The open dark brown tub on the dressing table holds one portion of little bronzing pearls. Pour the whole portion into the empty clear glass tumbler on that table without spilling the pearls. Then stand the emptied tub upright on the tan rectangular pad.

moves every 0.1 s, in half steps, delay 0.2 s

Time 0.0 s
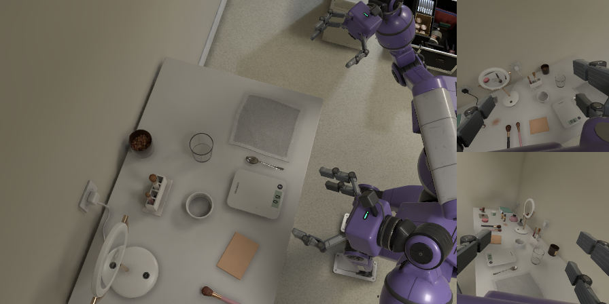C570 R581790434426507433433495574128e668857457 L548741306425550543552505585128e593769219

hold
R500504500 L500504500
R500516500e518506506 L498516500e496514502
R498530500e527514511 L496530500e492530503
R498540502e523524510 L498540502e488542503
R498548502e522534504 L498548502e484548502
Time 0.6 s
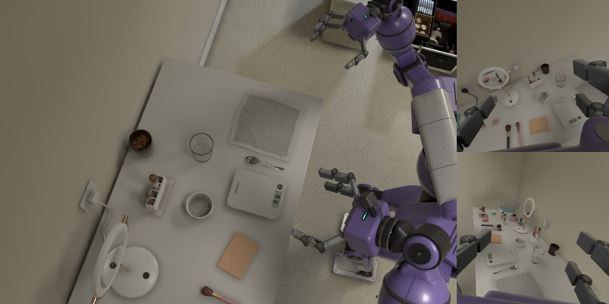C570 R581793434426507434433495574128e670858458 L547744306425550543552505585128e593771219

R500552500e520538500 L498552500500500498500e484552502
R500546500e514536501 L500546500e488546503
R500542500500500498500e510534505 L500540500e490542503
R500540500e508534505 L500540500e490542503
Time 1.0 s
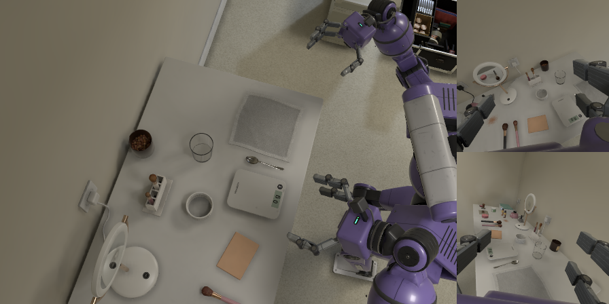C570 R580803434426507434433495574128e675865458 L547754306425550543552504585128e590781219

R500540500e508534503 L500540500e490542503
R500538500e508534503 L500540500e488540503
R500538500e506534503 L500538500e487540505
R500538500e506534505 L500538500e490538503
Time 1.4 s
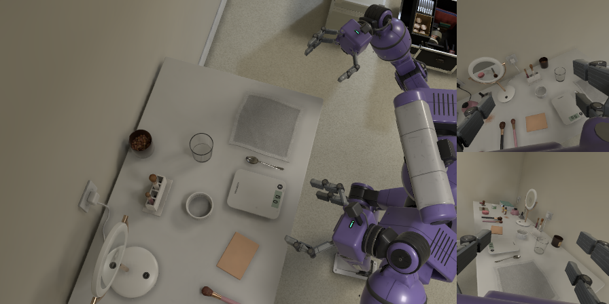C570 R580812434426508434433495574128e677872459 L547763306425550543553504585128e587791220

R500536500e506536505 L500536500e492538503
R500538500e506536505 L500538500e490540503
R500536500e506536505 L502536500e489540505
R502528498500500502500e503530508 L504528500500500502500e494532503
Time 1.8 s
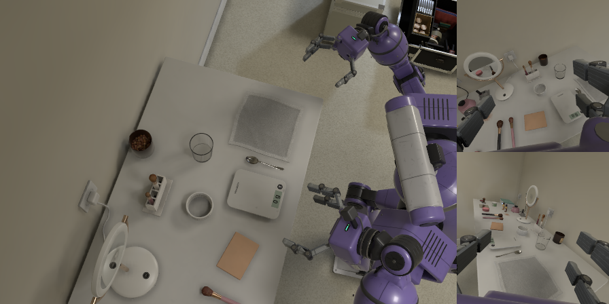C570 R580821434426508434433495574128e678880460 L547771306425550543553504585128e585800221

R502514498e503518510 L504514498e498518504
R502502500e503504506
hold
L500502500
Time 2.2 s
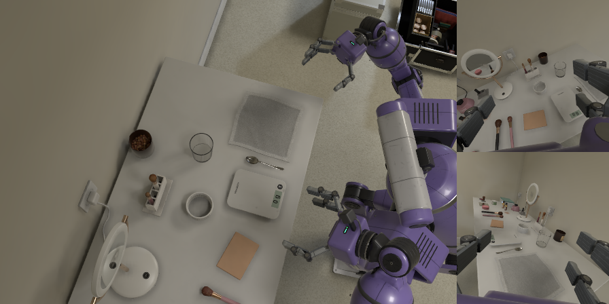C570 R581826434425507434433494574128e679886462 L548776306425550543552505585128e583807222

hold
R500502500
R496504498
R485508491
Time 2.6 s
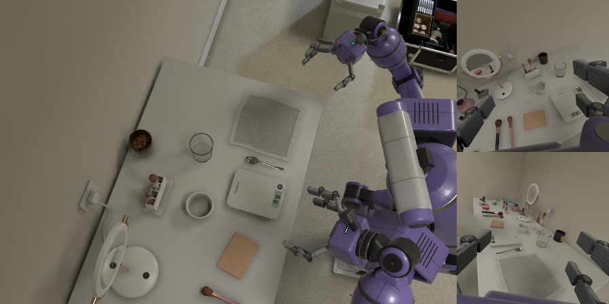C570 R581825434425507434433494574128e679886462 L548776306425550543552505585128e583807222

R467514483
R448520473
R431522465
R418524458
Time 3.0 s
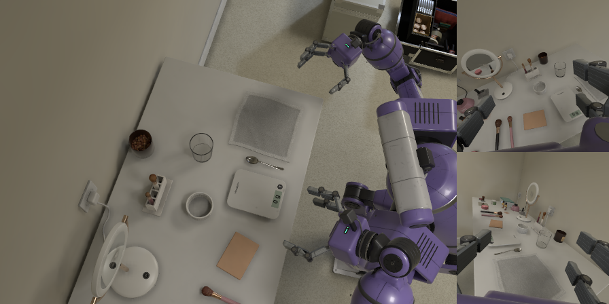C570 R575828431426507434433495574128e678886462 L548776306425550543552505585128e583807222

R412524455500502496500
R410520455503504492500
R410518457503508486500
R410516455506512480500 L500500500
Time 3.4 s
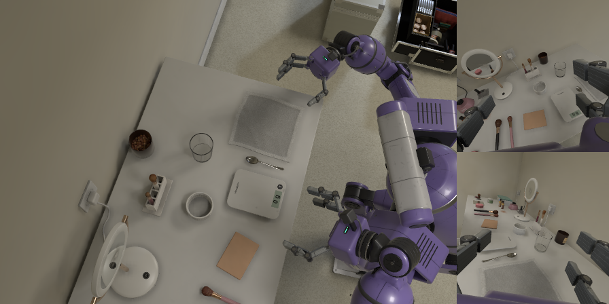C570 R557833422426509434433496574128e668884466 L548776306425550543552505585128e583807222

R408514455508516477500e429404547
R406512457508520477500e418400538
R405510459508522479500e405410523
R407508461508524481500e391436502
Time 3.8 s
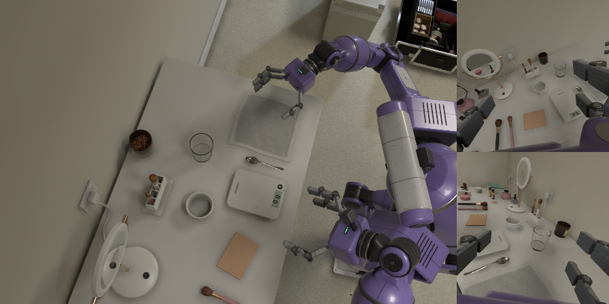C570 R537836412423523441439502580128e654868475 L548776306425550543552505585128e583807222

R407506463508526481500e377466480
R405506463508526483500
R405506463508526483500
R405506463506528484500
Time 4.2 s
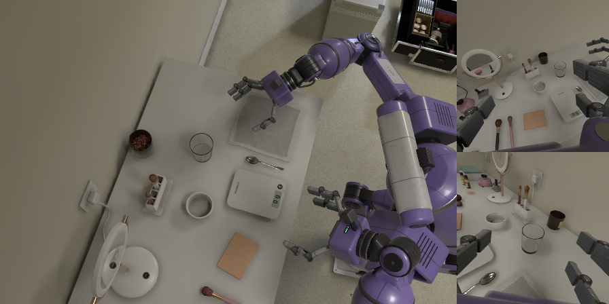C570 R516838404419538456454505589128e630854476 L548776306425550543552505585128e583806222

R403506463505528486500
R403510463505528486500
R403512467506528484500
R403516469505528486500
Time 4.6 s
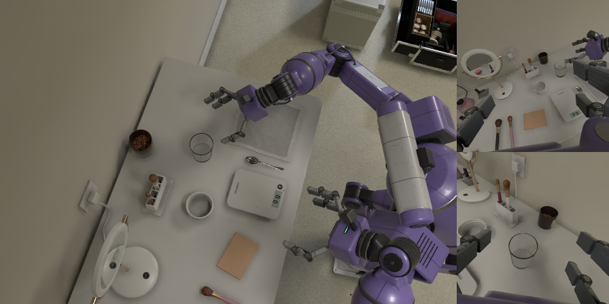C570 R495840396417549474473505596128e603853464 L548776306425550543552505585128e583807222

R404520473505528486500
R404526477505530488500
R409530483505530488500
R421538490503528488500
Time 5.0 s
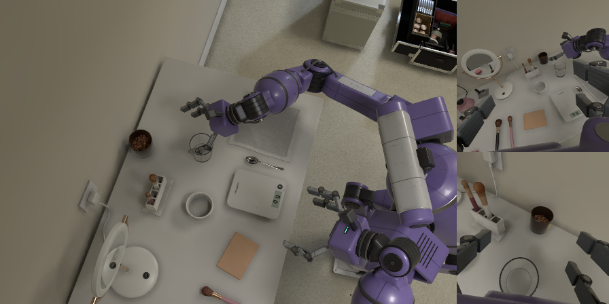C570 R474844390420559493494504600128e582848445 L548776306425550543552505585128e583807222

R436536498503524492500
R458528502503518494500
R476516502500510496500
R490506501500504500500
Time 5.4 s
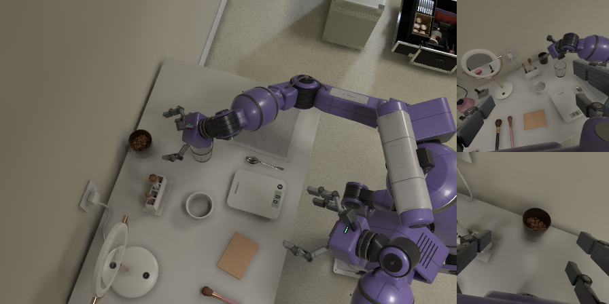C570 R458851388425566509513501599128e570843427 L548776306425550543552505585128e583807222

hold
R502502500
hold
R496506502
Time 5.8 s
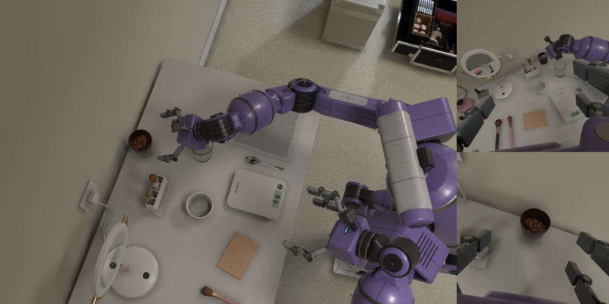C570 R456853388426566512516500599128e568842423 L548776306425550543552505585128e583807222

R484516502
R469532505500500500480
R451546509
R441558512
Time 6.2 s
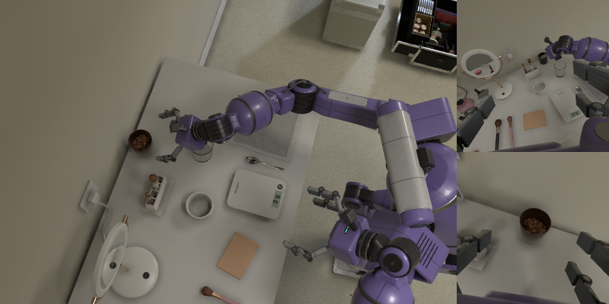C570 R453855389426566511516500599128e568843423 L548776306425550543552505585128e583807222

R437562512500500500500
R439558510
R447546509
R463536507
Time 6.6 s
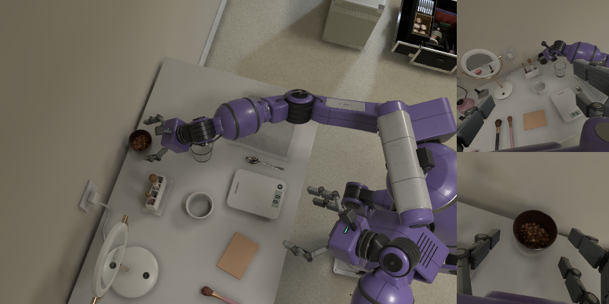C570 R441868392426567511516500599108e565843414 L548776306425550543552505585128e583807222

R478520504
R490510503
hold
hold
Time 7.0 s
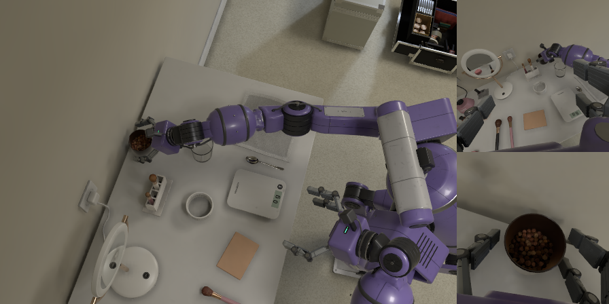C570 R433875393426566511515500599108e562839401 L548776306425550543552505585128e583807222

hold
R498500500500500500466
hold
hold
hold
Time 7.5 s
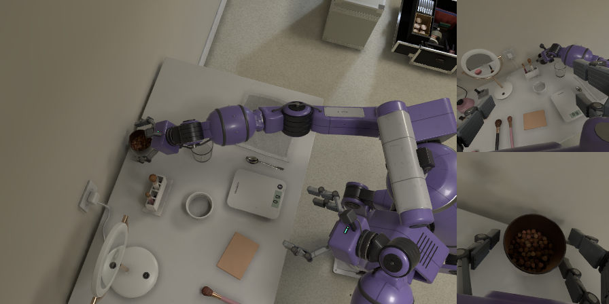C570 R433875393426566511516500599108e562839400 L548776306425550543552505585128e583807222

hold
hold
hold
hold
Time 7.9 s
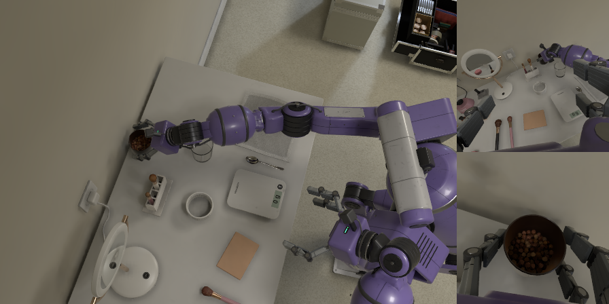C570 R433875393426566511516500599081e562839400 L548776306425550543552505585128e583807222

hold
R500500500500500500493
R500500500500500500504
hold
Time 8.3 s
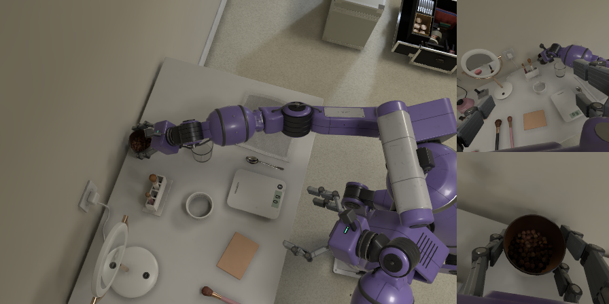C570 R433875393426566511515500599079e562839400 L548776306425550543552505585128e583807222

hold
hold
hold
hold
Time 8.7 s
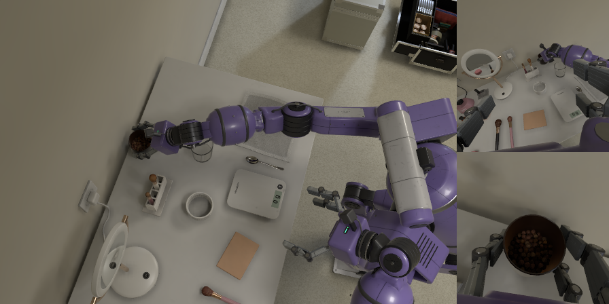C570 R433875393426566511515500599079e562839400 L548776306425550543552505585128e583807222

R506490499
R514478497
R526458498504498496500
R538442500509494495500
R550428499515488491500
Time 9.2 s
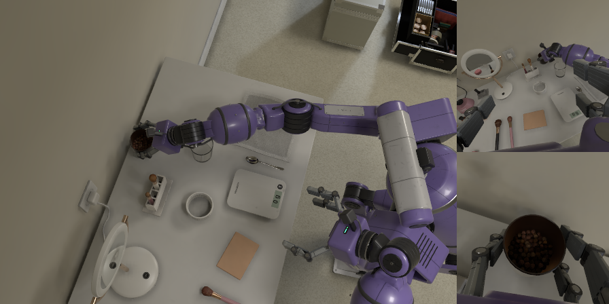C570 R435872393426566512516500599079e562840403 L548776306425550543553505585128e583807222

R560424502521484486500
R568422503524482482500
R576424507526482482500
R581430512528480481500
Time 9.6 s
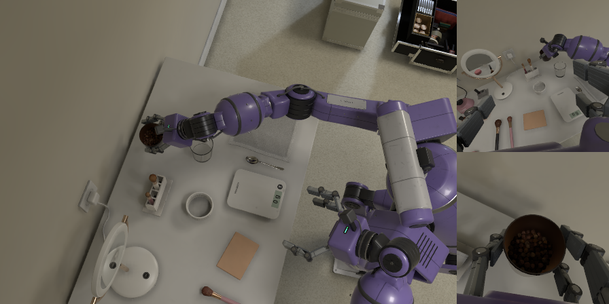C570 R447856393430570514506486599078e565837415 L548776306425550544553505585128e583807222

R585438516528480481500
R590446521528480481500
R594458527528480481500
R593478535526480480500
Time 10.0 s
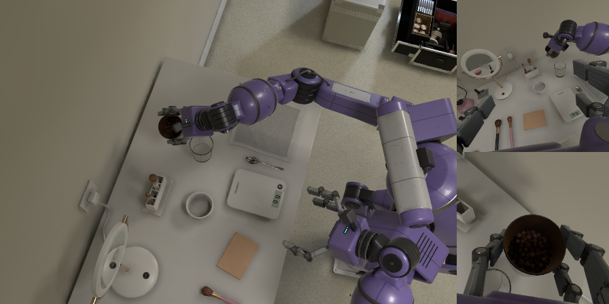C570 R465842395437575519489466593078e568829425 L548776306425550544553505585128e583807222

R591498539526482480500
R575520539526482480500e526506545
R553536535526484482500
R530536525519488486500
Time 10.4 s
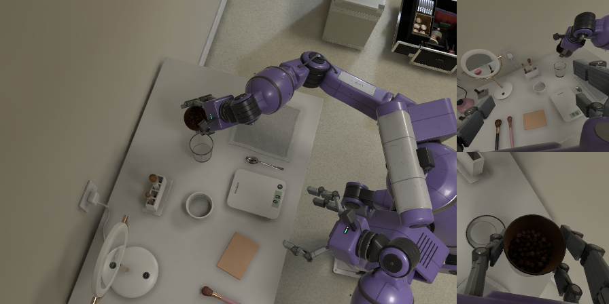C570 R485839402443578526471451582078e574826438 L548776306425550544553505585128e583807222

R515528515513490489500
R505512507
hold
hold
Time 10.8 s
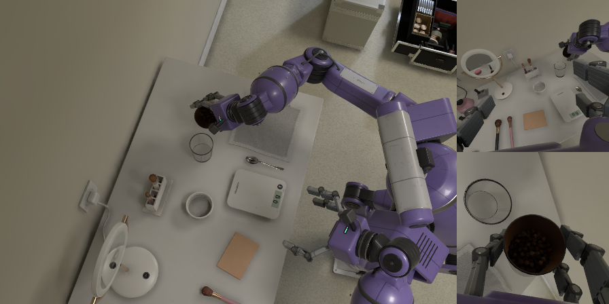C570 R491846407448580532459444572078e578828444 L548776306425550543553505585128e583807222

hold
R500500500
R500500498
hold
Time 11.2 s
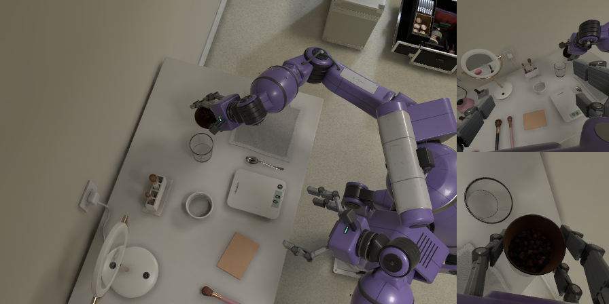C570 R491846407448580532459445572078e578828444 L548776306425550543552505585128e583807222

hold
R500498500
hold
hold
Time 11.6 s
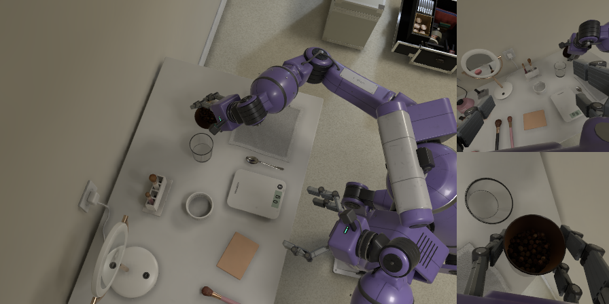C570 R491846407448580532459445572078e578828444 L548776306425550543552505585128e583807222

hold
hold
hold
hold
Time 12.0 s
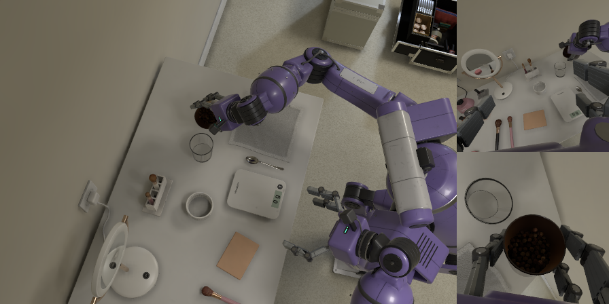C570 R491846407448580531459445572078e578828444 L548776306425550543552505585128e583807222

hold
hold
hold
hold
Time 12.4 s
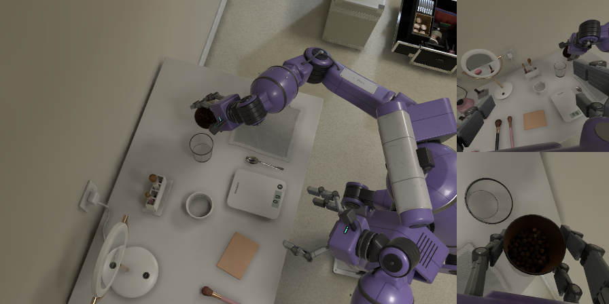C570 R491846407448580531459445572078e578828444 L548776306425550543552505585128e583807222

hold
R496500500508494499500
R490502499514486497500
R484504494520480496500
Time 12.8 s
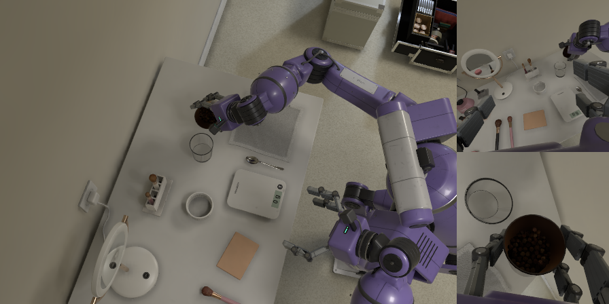C570 R491846407448579532458444572079e578828444 L548776306425550543552505585128e583807222

R482504494525476494500
R485504493529476495500
R487504493530476497500
R487506491530478499500
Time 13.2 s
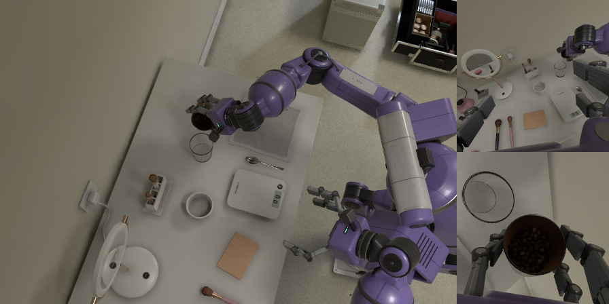C570 R488847406446576536446435554078e577826442 L548776306425550543552505585128e583807222

R489506491530480499500
R489506489532480501500
R491508487532482503500
R495508487530486503500e497486494
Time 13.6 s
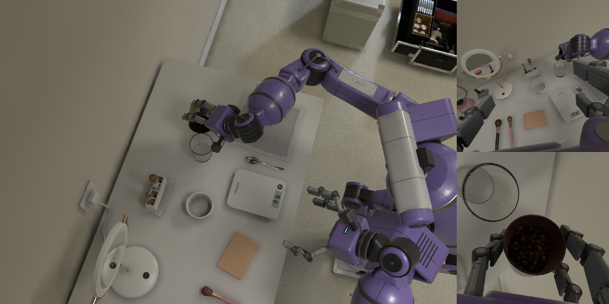C570 R485848404440567544438427528078e575825440 L548776306425550543552505585128e583807222

R495508491528488503500e497476494
R497504494524490502500e498482496
R499504494522492502500
R499500494520492504500e495490489
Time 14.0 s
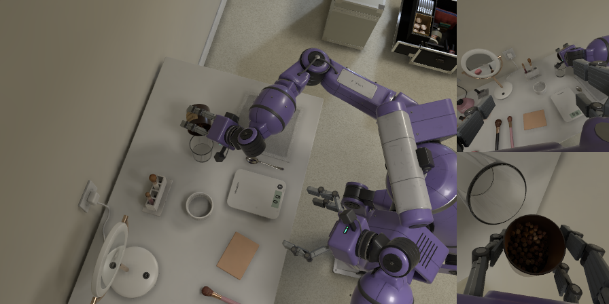C570 R483850402434555551438422503078e574822438 L548776306425550543552505585128e583807222

R499500494518494504500
R499498494514496503500e497482492
R501500494514496501500
R500498496516496502500e497478490
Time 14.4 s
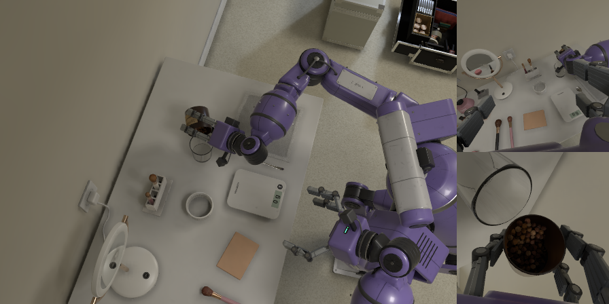C570 R483850400430546555440421489078e574820437 L548776306425550543552505585128e583807222

R500498496516496504500
R499498494514496503500e497480490
R500500496514498503500
R500498496514498503500e495482485
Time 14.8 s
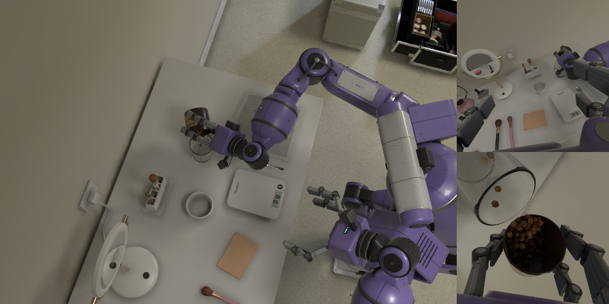C570 R483850399427538557442422478078e573816435 L548776306425550543552505585128e583807222

R500500496512498503500
R500498496512498503500e497482488
R500502496514498501500e496480484
R501498494512498501500
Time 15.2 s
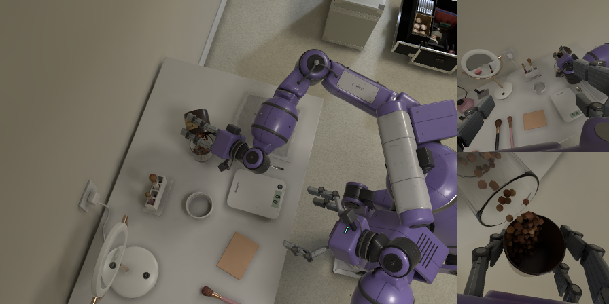C570 R483850399426530560444423469078e572813432 L548776306425550543552505585128e583807222

R500498496512500503500e496484484
R500496496512498503500
R500498496512498503500e496482482
R500498496512500503500
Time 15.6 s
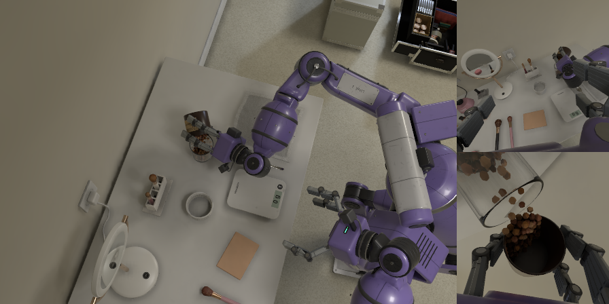C570 R483850398424522561446425461078e571809429 L548776306425550543552505585128e583807222

R501498494512500503500e494486477
R501498494514498503500e496480478
R503498494514498503500
R503500494512500503500e496490482
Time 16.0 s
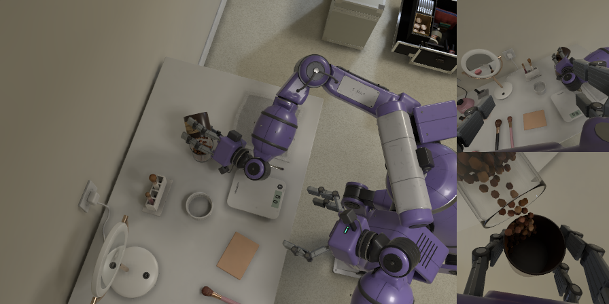C570 R483849397423515562449428454078e570806425 L548776306425550543552505585128e583807222

R500498496512500503500e495484473
R501498494512500503500
R503498494512500503500e492492475
R503500494510500501500e496488476
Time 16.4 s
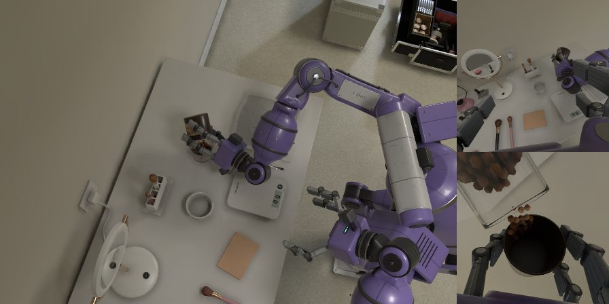C570 R483849395422507563451432446078e569803420 L548776306425550543552505585128e583807222

R502500496508500501500e498490482
R500500498e499492488
hold
hold
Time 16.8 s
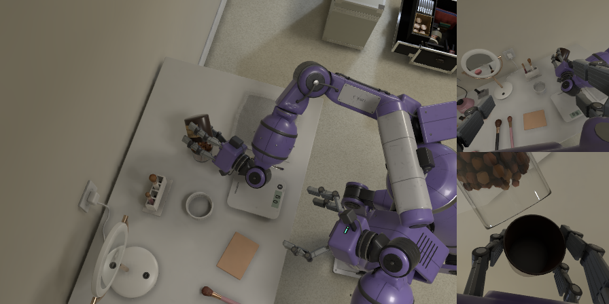C570 R484849395422501563452435442078e568801415 L548776306425550543552505585128e583807222

hold
hold
hold
hold
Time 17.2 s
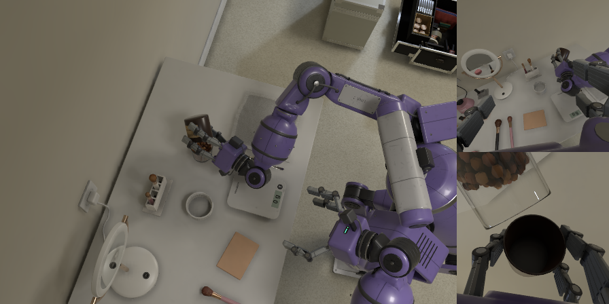C570 R483849394422502563451435442078e568800414 L548776306425550543552505585128e583807222

R502502502
hold
hold
hold
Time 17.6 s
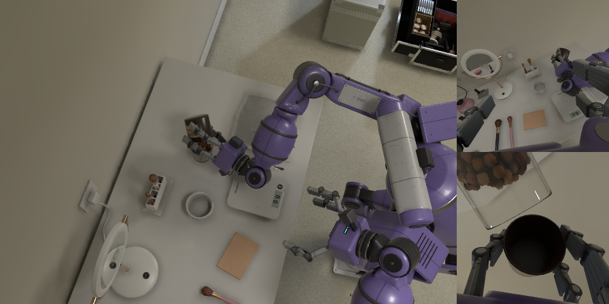C570 R484849395422502563451435442078e568800415 L548776306425550543552505585128e583807222

R503490488492500499500
R508482475480500496500
R517478451467500491500
R525480432457500486500
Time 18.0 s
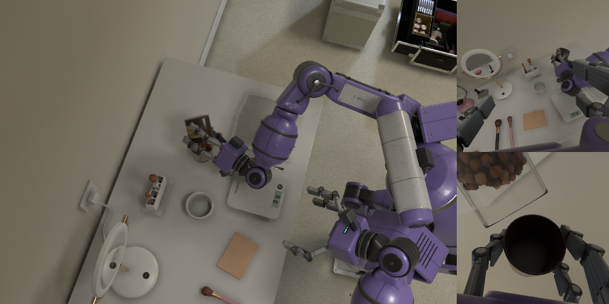C570 R484848393422505563451433445078e568800415 L547776306425550543552505585128e583807222

R528486418451500485500
R530494413447498485500
R531500411445498485500
R531502411445500485500
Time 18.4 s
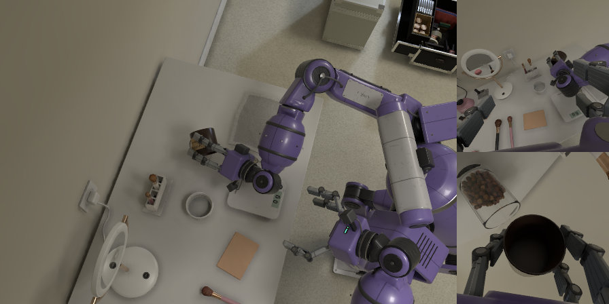C570 R489844377424533557444423469078e569796415 L548776306425550543552505585128e583807222

R531506411447500485500
R531510411447498485500
R531512411445498485500
R531514411445498483500e494522501
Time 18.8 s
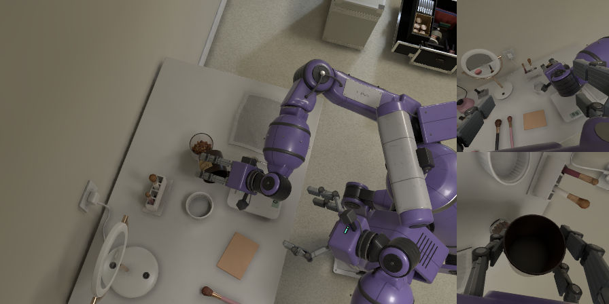C570 R496845358429561537435424501078e569797414 L548776306425550543552505585128e583807222

R531516411445500483500e492526499
R529518410445500485500
R529522410445498485500
R531524411445498485500
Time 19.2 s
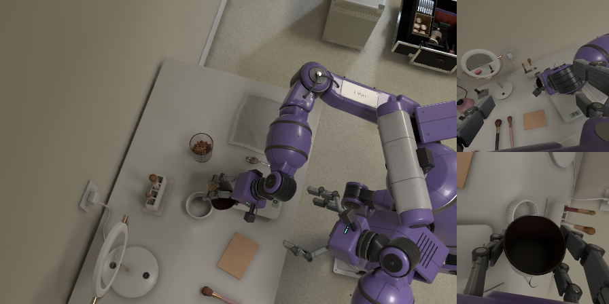C570 R503848338438578507427439530078e567802414 L548777306425550543552505585128e583807222

R530528413445500485500
R530532414445500485500
R528538418445498485500
R525542424447498485500
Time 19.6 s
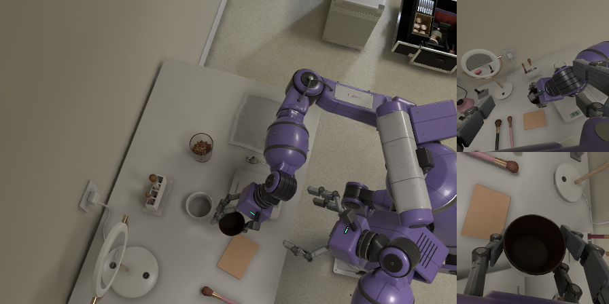C570 R509853318447581474421465551078e565814414 L548776306425550543552505585128e583807222

R522548436453500487500
R519550448461500490500
R513552465474498494500e508564505
R506548480488500497500e506542501
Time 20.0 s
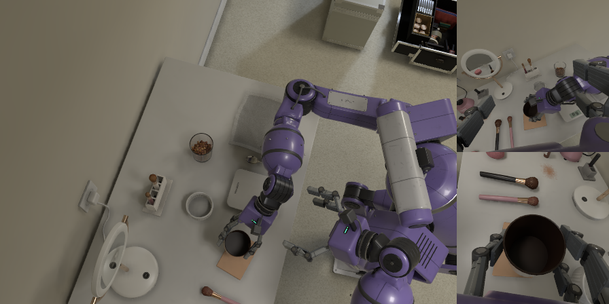C570 R515862303455571445419494558078e564832416 L548776306425550543552505585128e583807222

R503540490496500500500e504528498
R502532496e504520500
R500518500
R500510500
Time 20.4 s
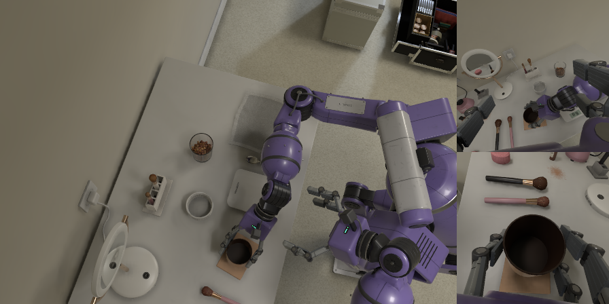C570 R516871299457566439419500558078e566843416 L548776306425550543552505585128e583807222

hold
hold
R500504500500500500516
hold
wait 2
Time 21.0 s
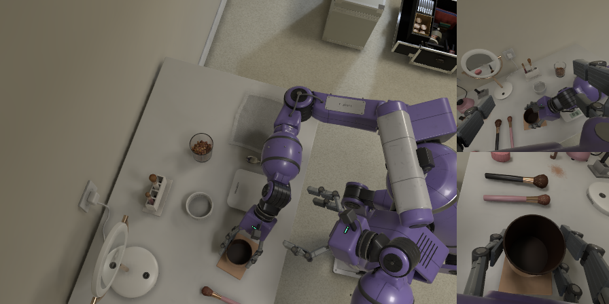C570 R516873299457566439419500558078e566844416 L548776306425550543552505585128e583807222

R500502500
hold
R502496502500500500534
R507484509
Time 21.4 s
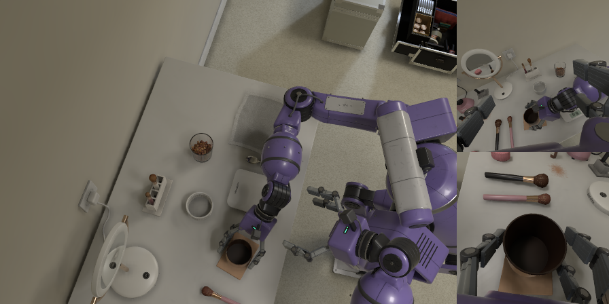C570 R516873298457566439418500558094e566845416 L548776306425550543552505585128e583807222

R512466519
R521438532
R526416539
R528404539e507438535
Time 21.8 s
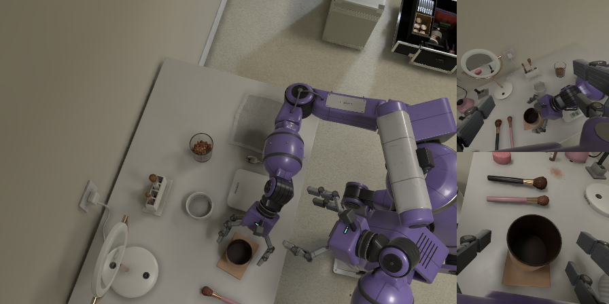C570 R518868302457566439419500558128e566843419 L548776306425550543552505585128e583807222

R525406535e507436529
R518424524
R511450513
R503476506
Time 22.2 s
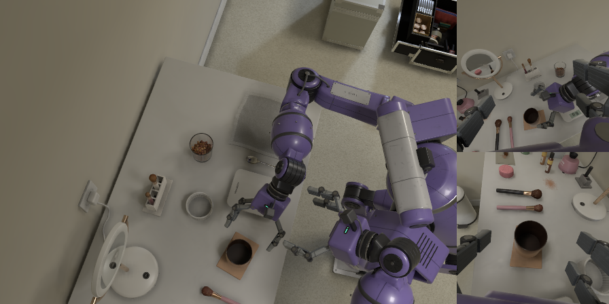C570 R524848309456566439419500558128e568831426 L548776306425550544553505585128e583807222

hold
R500500500
R500500500
hold
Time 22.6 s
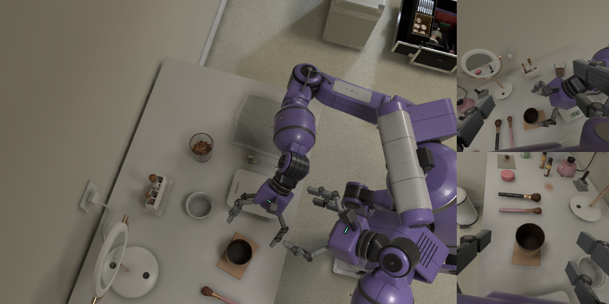C570 R525843311457566439419500558128e568827427 L548776306425550543552505585128e583807222

hold
hold
hold
hold
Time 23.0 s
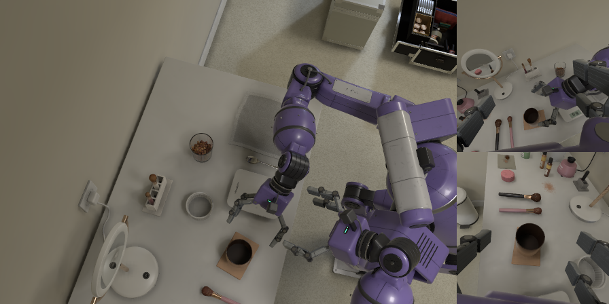C570 R525843311457566439419500558128e568827427 L548776306425550543552505585128e583807222

hold
hold
hold
hold
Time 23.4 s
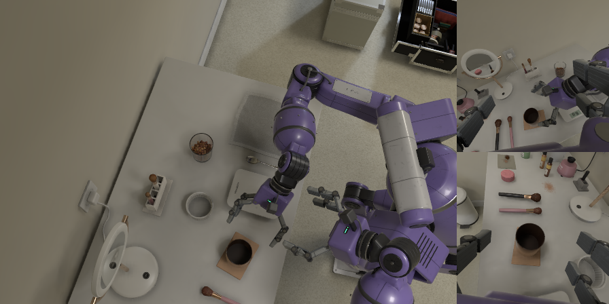C570 R525843311457566439419500558128e568827427 L548776306425550543552505585128e583807222

done
